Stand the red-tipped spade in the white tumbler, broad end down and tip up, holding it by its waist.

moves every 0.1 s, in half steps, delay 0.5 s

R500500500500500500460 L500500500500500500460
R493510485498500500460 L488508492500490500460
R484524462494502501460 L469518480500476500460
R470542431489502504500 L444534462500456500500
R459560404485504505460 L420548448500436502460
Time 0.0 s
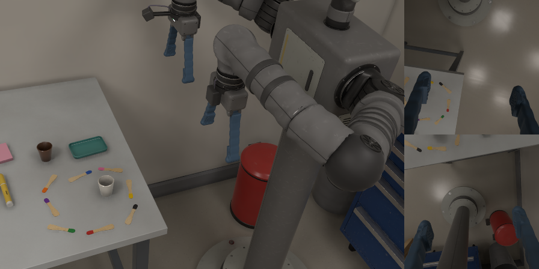C541 R503686526500600500459500591124e489639607 L530690458500600500541500409124e579638391

R451572385481504506460 L407560441498422502460
R447580378477504507460 L400566436498414502460
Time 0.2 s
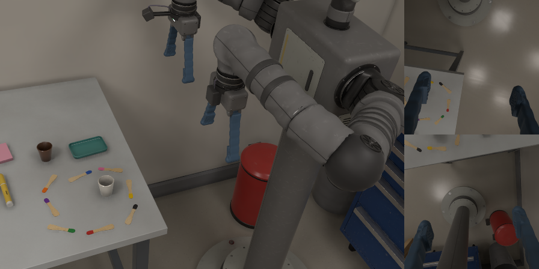C541 R503686526500600500459500591124e489639607 L530690457500600500542500409124e579638391

R447582376475506507460 L398568439498410502460
R450582379475506509460 L399570443498408502480
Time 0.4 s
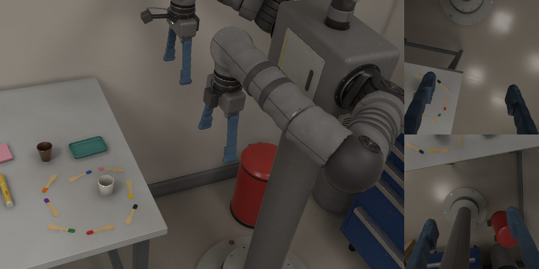C541 R502688523500600498460501592095e488639606 L528692456500600500547500412098e579639391

R450580383475506509476 L402570448499408504500
R454580389475506507500 L405570454499408504500
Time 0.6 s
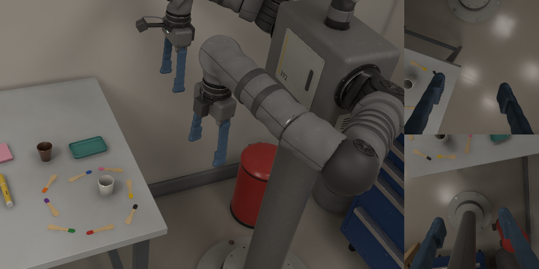C541 R498692516498600495461504592084e487642602 L521695452500600500562500421084e578641391

R454578393475506507500e495582454 L408568459499408504500e458560523
R457578398473504507500 L411566465499408504500
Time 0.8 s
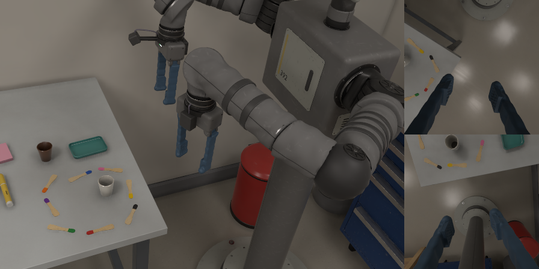C541 R494699506497599489462509592044e484646596 L513701447500600500578500438044e576644392

R460576402473504507500 L415566470501408504500
R462576410475504507500 L418566476501408504500
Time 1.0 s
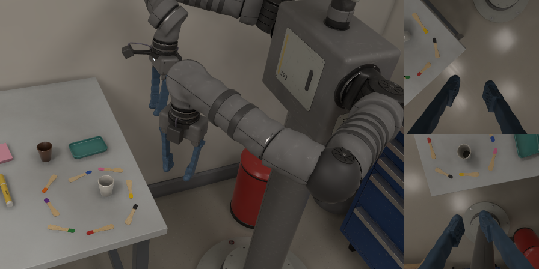C541 R490705497495598483463514592017e483652591 L506706443500600500591500459038e573648393

R464572413475506507500 L423566481501408504500
R466572419475506507500 L426566486499408504500
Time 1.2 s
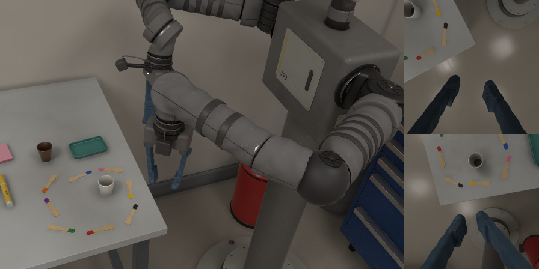C541 R486711488493597477464519591017e482657586 L498711439500600500599500483038e569651394

R469570425475506507500 L429566494499408504500
R470570431475506507500 L433566499499408506500
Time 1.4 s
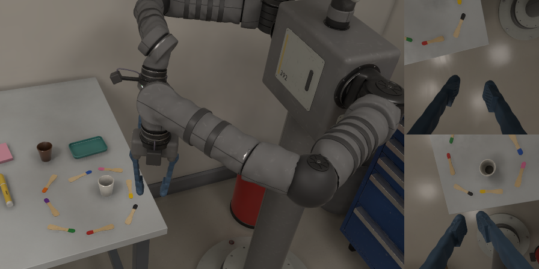C541 R482719479491595470465525590017e481666581 L490718436499600500599501514038e564658398

R473568434473504507500 L435564503501408506500e461558551
R474566440473504507500 L438564508501406506500
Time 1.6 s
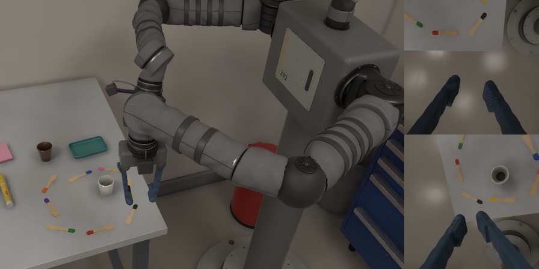C541 R480723473489593466466529589017e482669579 L485722435499600500595501532038e562660399

R477566445474504505500 L442564516501406504500
R480564451474504505500 L445564521501408504500
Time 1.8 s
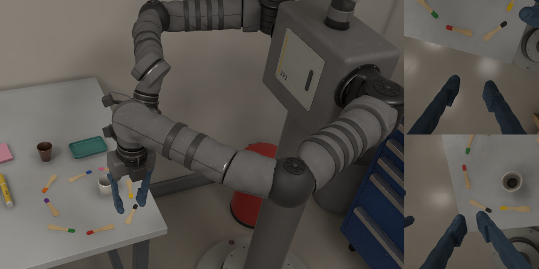C541 R477730466487590459467535588017e483677576 L478728434499600499580501560038e557666404

R483564456474506505500 L450564526501408504500
R484562460474506505500 L453564530501408506500
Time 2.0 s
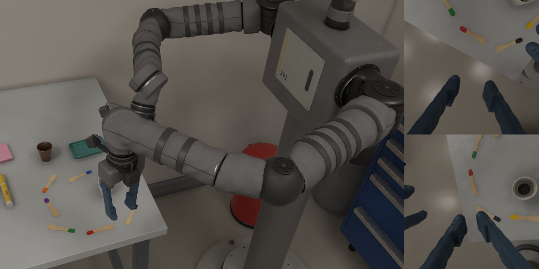C541 R475734461485588455467539586017e483680575 L474732434498600499568502573038e555668406

R487558466476504505500e534576506 L460560532501412506500
R489552474476504505500 L464554534501418506500e474528556
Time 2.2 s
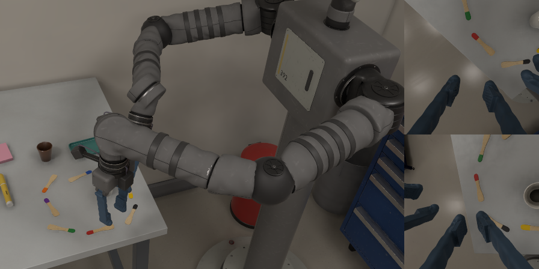C541 R473739457483584449467544584017e485686574 L469737434497600499547502588038e552672410

R492542481480504504500 L472544532501432504500e479518547
R493534487484502503500 L479534527501448504500e483506536
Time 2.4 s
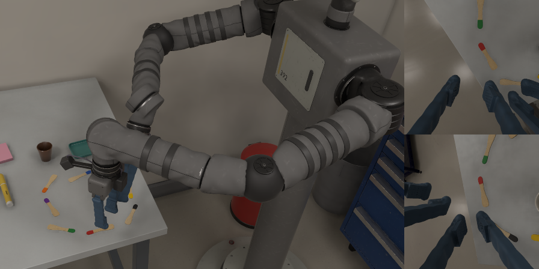C541 R471744453482581444468549581017e486691573 L465742436497600499524502597038e549676416

R496522493491502504500 L485524519500464502500e490502522
hold
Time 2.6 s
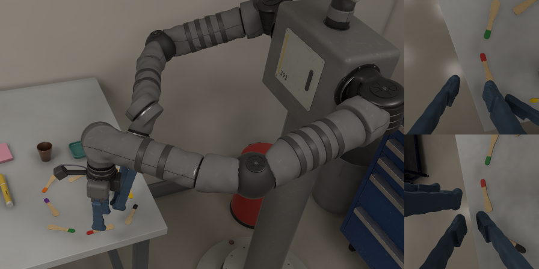C541 R470749450480577439468554578017e488697573 L461747438497600498499502600038e546679421

hold
R500502500498500500500
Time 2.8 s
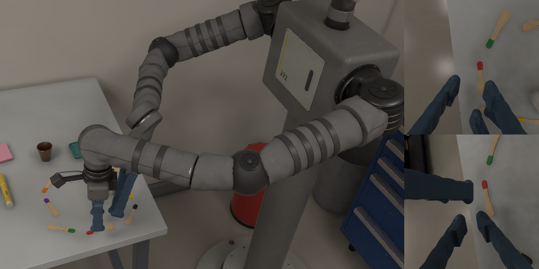C541 R469754447478572434469559575017e492705573 L458752441496600498473501596038e543683427

hold
R500500500
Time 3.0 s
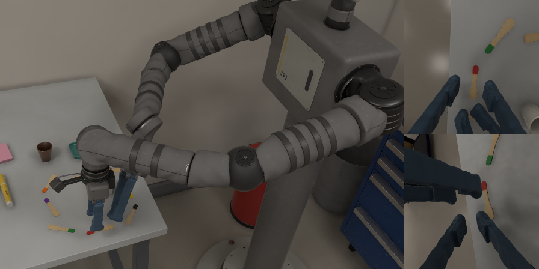C541 R469756446478570432468561573017e493707574 L457754443496600498462501592038e542683430

L500500500500500500490
R495508497 L502506502
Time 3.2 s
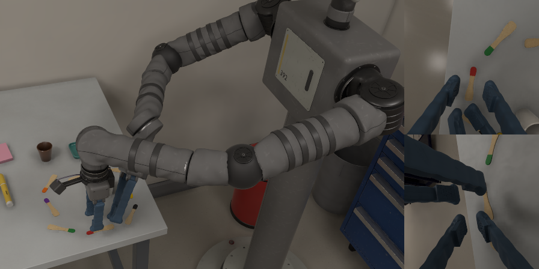C541 R469757446477569431468561572017e494708574 L456755444496600497458500591038e541683431

R489524494500502500500 L505514503
R488532492 L507522503500502500500
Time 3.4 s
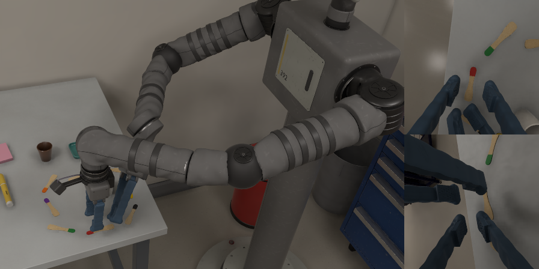C541 R469757446477569431468562572017e494708574 L456755444496600497458500591038e541683431

R491534496 L507526503
R496524499 L505528503
R500516500 L502526502
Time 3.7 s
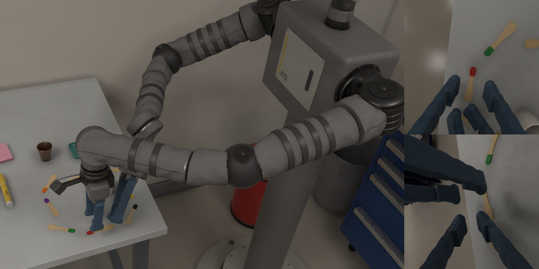C541 R469757446477569431468562572017e494709574 L456755444496600497458501591038e541683431

R502510502 L502524502
R507508503 L500520500
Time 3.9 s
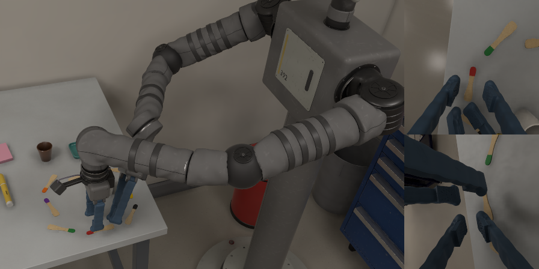C541 R468758446477569431468562572017e494709574 L457756444496600497458500591037e541683431

R507508503 L500516500
R507508503
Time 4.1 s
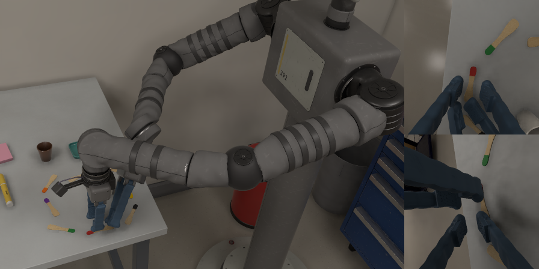C541 R467761445477569431469562572016e495710573 L457758444496600497459501591028e542685430

hold
hold
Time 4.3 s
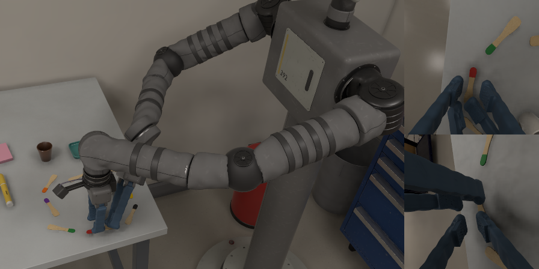C541 R467762445476568431469562572016e495710573 L457760444496600497459501591028e542686431

hold
hold
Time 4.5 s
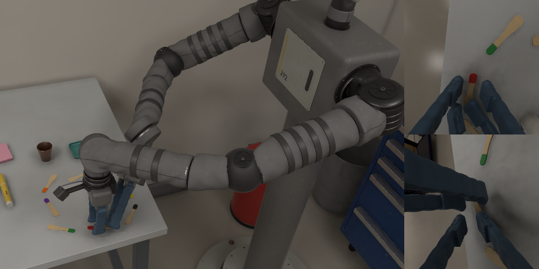C541 R467762445476568431469562572016e495711573 L458762444496600497459501591028e542687431

L500500500500502500472
hold
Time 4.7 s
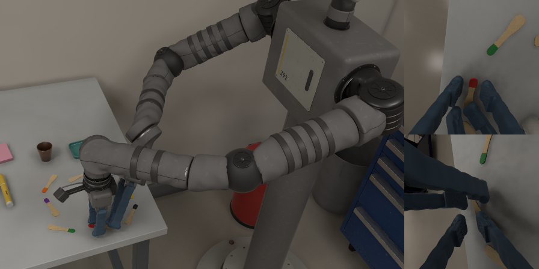C541 R468762446476568431469562572016e495711573 L458763444496600497459501591028e542687431

hold
hold
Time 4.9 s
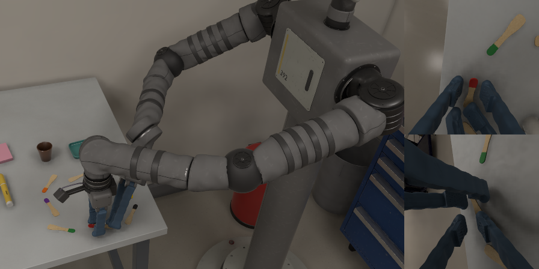C541 R468762446476568431469562572016e495711573 L458763444496600497459500591028e542687431

hold
hold
R503502504
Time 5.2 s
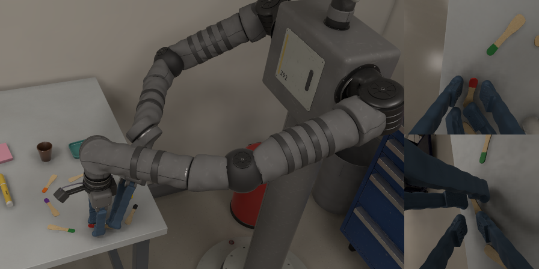C541 R468762446476568431469562572016e496711573 L458763444495600497459500591028e542687431

R506484511505500497500
R511462526509500496500 L500496500500500502500
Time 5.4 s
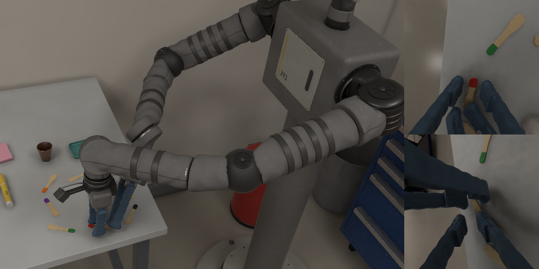C541 R468762446476568431469562572016e496711573 L458763444495600497460501591019e542687431

R510434553515500495500 L499484504497506507500
R506420584519500494500 L500468508495512515500
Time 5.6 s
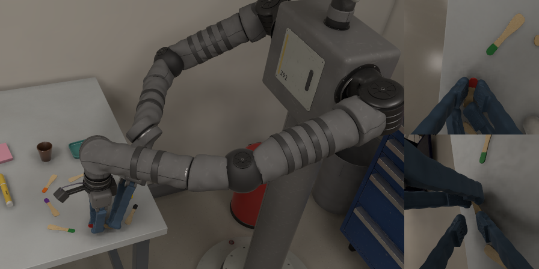C541 R468762446476568431469562572016e496711573 L458763444495600497460500591009e542687431

R497418611523500493500 L497452517492520522500
R488426627523500491500 L497442525491526528500
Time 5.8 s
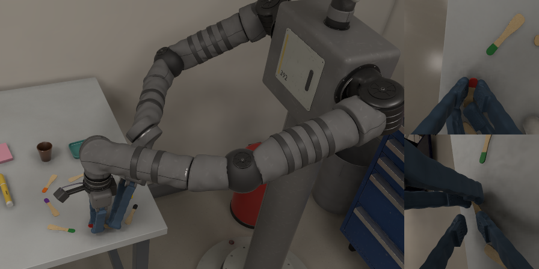C541 R468762446476568431469562572016e495711573 L458763444495600497460500591009e542687431

R482436636521500492500 L494438534490530533500
R477446643519500492500 L496440540491532534500e535482440
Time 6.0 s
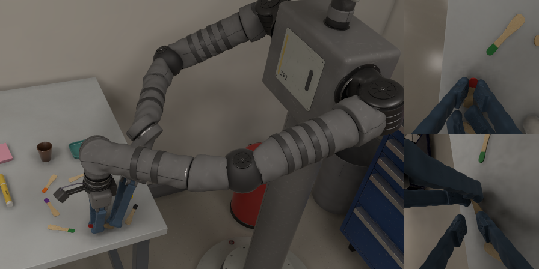C541 R469760447477570432469561573017e494709574 L457763444495600498460500591009e542687431

R474452646519500492500 L495444546493532536500
R470458647519500492500e506444605 L496450550495532536500
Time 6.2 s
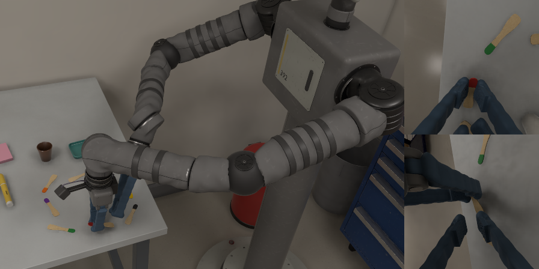C541 R469753454478574436470557577017e490701581 L457760445491599496463500593009e545687426

R468462647519500492500 L494454554497534535500
R466466645519500492500 L493460556497534537500
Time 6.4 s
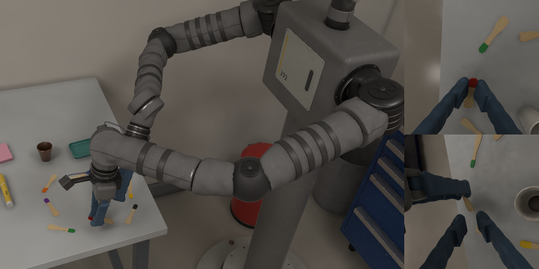C541 R469747464479578441472553580017e488695588 L457755447482598494470500595009e547686421

R466470639519498492500 L494464560499534537500
R468474627519500492500 L494470560501532536500
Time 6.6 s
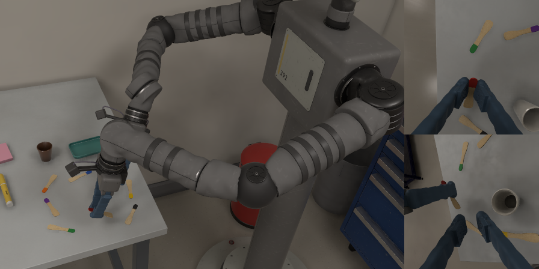C541 R467743475480581445473550582017e487690597 L456750450472596493478500598009e550685416

R475480603519500494500 L494474560503532538500
R481486577517500495500 L494478560503532538500
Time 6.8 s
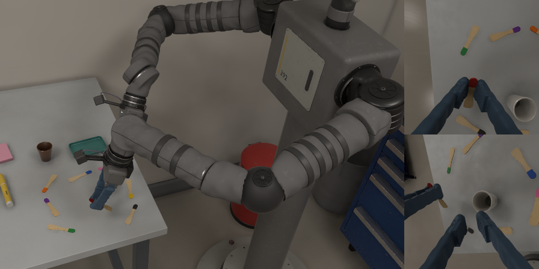C541 R465739487482584449474546585017e488686605 L456746454463593495487500599009e552685413

R489492547 L495484558505532538500
L497486556507534537500
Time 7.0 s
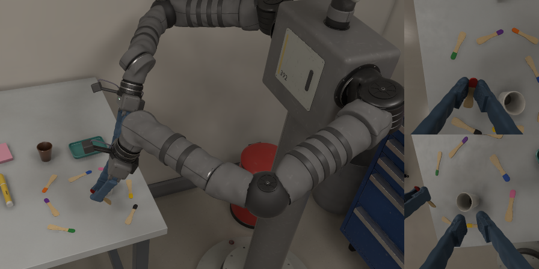C541 R462737498483587453474542587017e490682613 L456743458453588498496500600009e555686411

L498492553509534537500
L500496549511532537500
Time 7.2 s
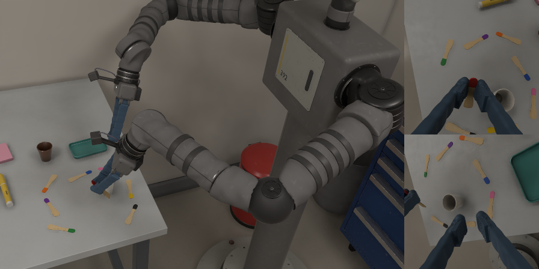C541 R460735508485589457475539589017e492678618 L455741463445583502505500600009e557688409

L500498543511530535500
L503502534511528533500
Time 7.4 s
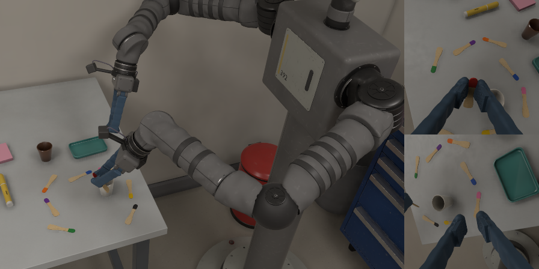C541 R459734513486591460475536590017e492677619 L455740467439579507511500599009e558690409

L503502526509524527500e542548498
L502504520508518521500e533538500
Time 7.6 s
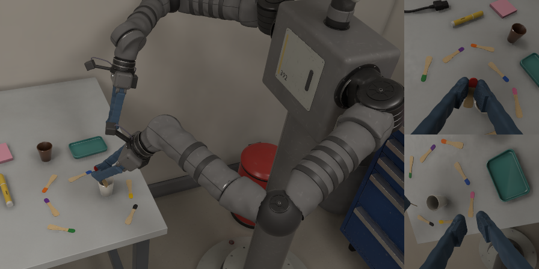C541 R458734516487592462476534591017e492676620 L454738472431571516522500598009e563696407

L500504512507512513500
hold
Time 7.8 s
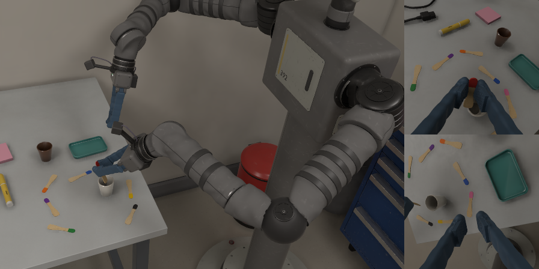C541 R458734516487592463476534591017e492676620 L454738475427565522529500596009e565698407

hold
hold
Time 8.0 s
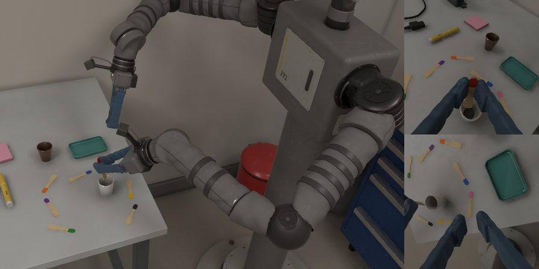C541 R458734516487592463476534591017e492676620 L454738478424558529536500593009e568702406

hold
L502504500
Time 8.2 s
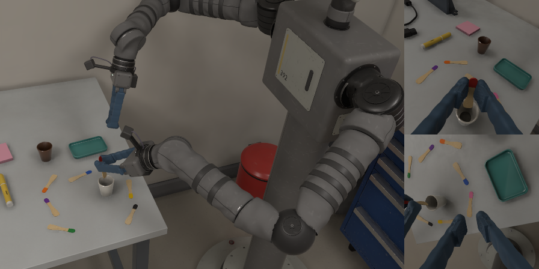C541 R458734516487592463476534591017e492676620 L455738480422551536542500591009e572707406

L502518500
L500536500
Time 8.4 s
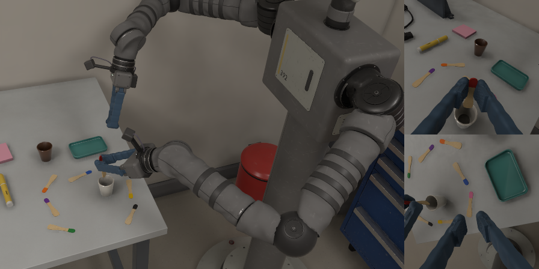C541 R458734516487592463476534591017e492676620 L455738481422550538543500590009e572707406

L500550500
L500556500
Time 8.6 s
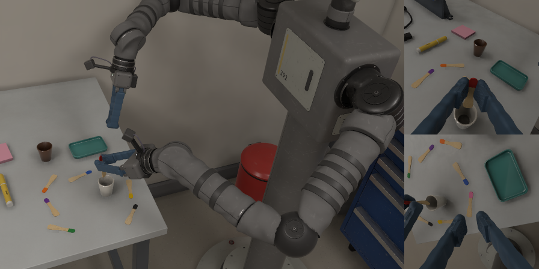C541 R458734516487592463476533591017e492676620 L455738481422549538544500590009e572707406

L500550500
L500542500
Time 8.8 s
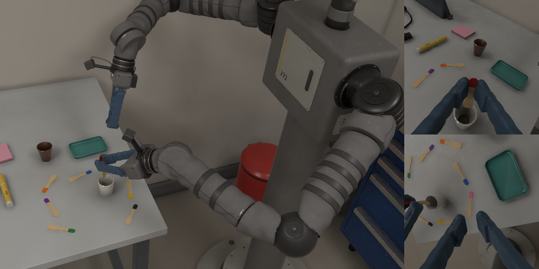C541 R458734516487592463476533591017e492676620 L455739481422549538544500590009e572707406

hold
hold
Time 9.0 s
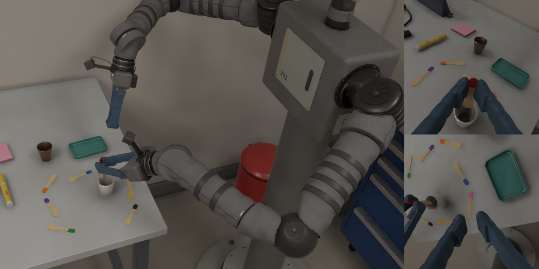C541 R458734516487592463476533591017e492676620 L455743481422550538544500590009e573709407

L500504500
L500502500
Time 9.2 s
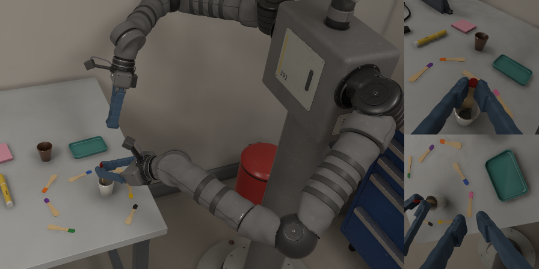C541 R458734516487592463476533591017e492676620 L455746481422549538544500590009e574710407

hold
hold
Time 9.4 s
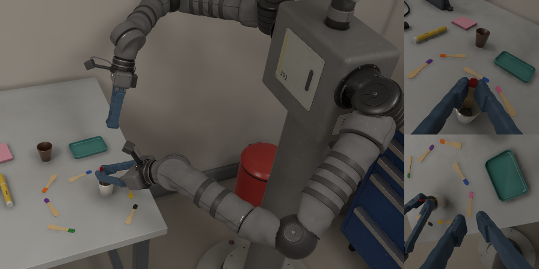C541 R458734516487592463476533591017e492676620 L455750481422549538544500590009e574713409

L500500500500500500511
hold
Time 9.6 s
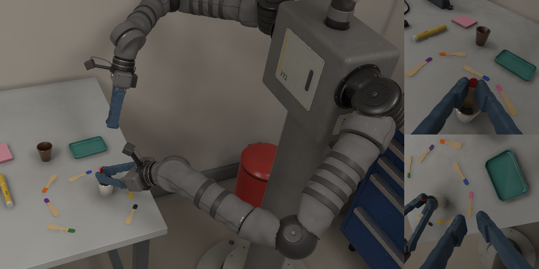C541 R458734516487592463476533591017e492676620 L455750481422549538544500590009e574713409

hold
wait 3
L502498500
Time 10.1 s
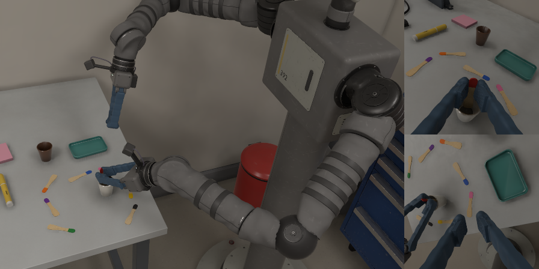C541 R458734516487592463476533591017e492676620 L455750481422549538544500590009e574713409

L507484496
L515466493500500500540
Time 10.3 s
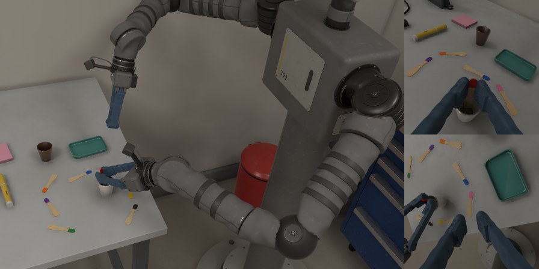C541 R458734516487592463476533591017e492676620 L455750481422549538544500590020e574713409

L528438486500500500540
L543418481500500500540e523460453
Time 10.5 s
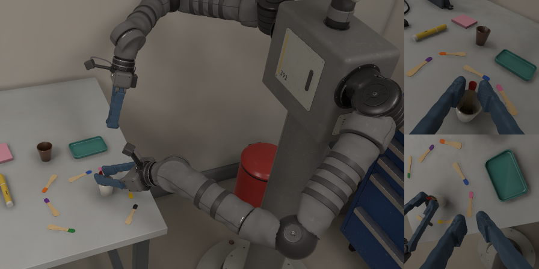C541 R458734516487592463476533591017e492676620 L455750481422549538544500590020e574713409

L556404475500500500540e532450445
L564404473500500500540e537448442
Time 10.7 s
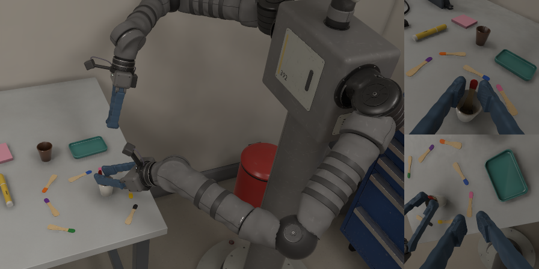C541 R458734516487592463476533591017e492676620 L455750481422549538544500590020e575713408

L564412473500500500539
L560428476
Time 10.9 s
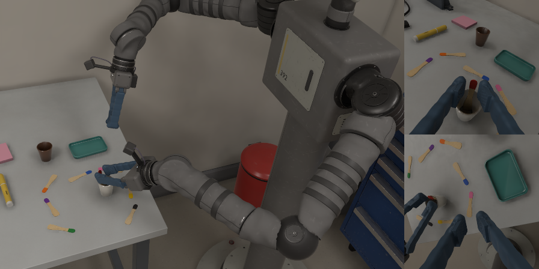C541 R458734516487592463476534591017e492676620 L456747480422549538544500590020e576712407

L544452483
hold
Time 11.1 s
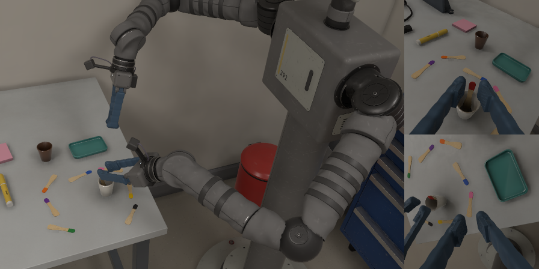C541 R458734516487592463476534591017e492676620 L458743479422549538544500590020e577710405

L509490496
hold
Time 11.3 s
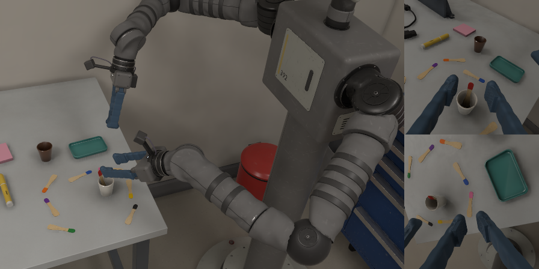C541 R458734516487592463476534591017e492676620 L464733476422549538543500590060e581704398

hold
hold
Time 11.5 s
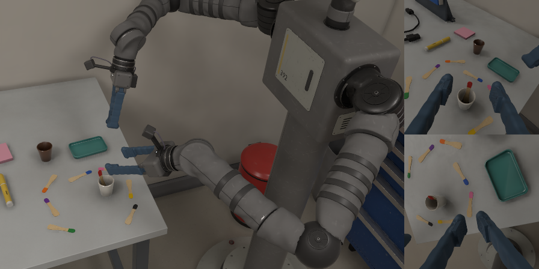C541 R458734516487592463476534591017e492676620 L469727474421549538543500590067e584702395

hold
hold
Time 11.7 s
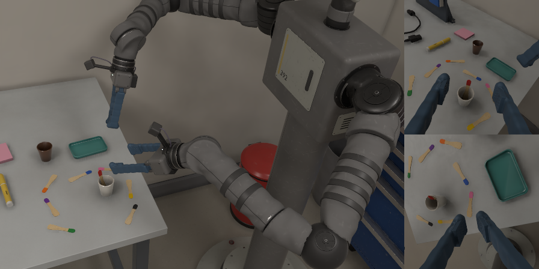C541 R458734516487592463476534591017e492676620 L471726474422549538543500590070e585701394

hold
hold
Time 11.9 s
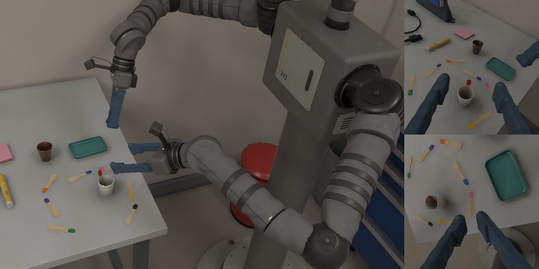C541 R458734516487592463476534591017e492676620 L471725473422549538543500590070e585701394

hold
hold
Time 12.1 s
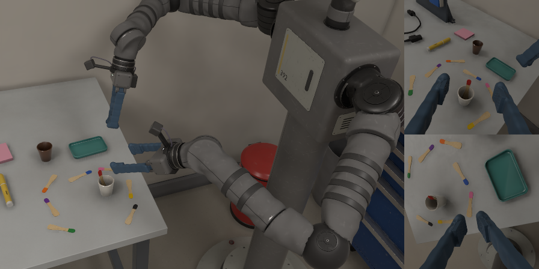C541 R458734516487592463476534591017e492676620 L471725473422549538544500590070e585701394

hold
hold
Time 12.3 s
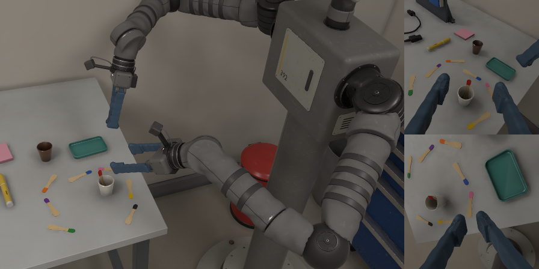C541 R458734516487592463476533591017e492676620 L471725473422549538544500590070e585701394

hold
hold
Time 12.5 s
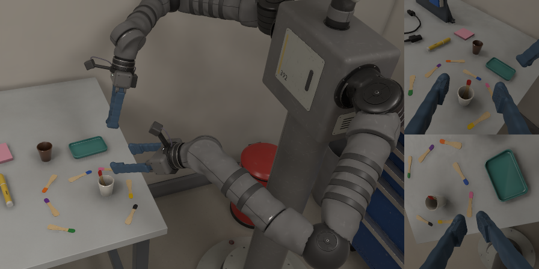C541 R458734516487592463476533591017e492676620 L471725473422549538544500590070e585701394

hold
hold
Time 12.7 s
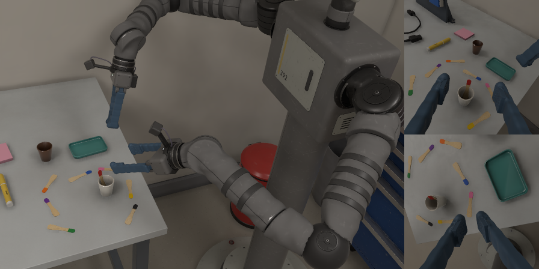C541 R458734516487592463476533591017e492676620 L471725473422549538544500590070e585701394

done
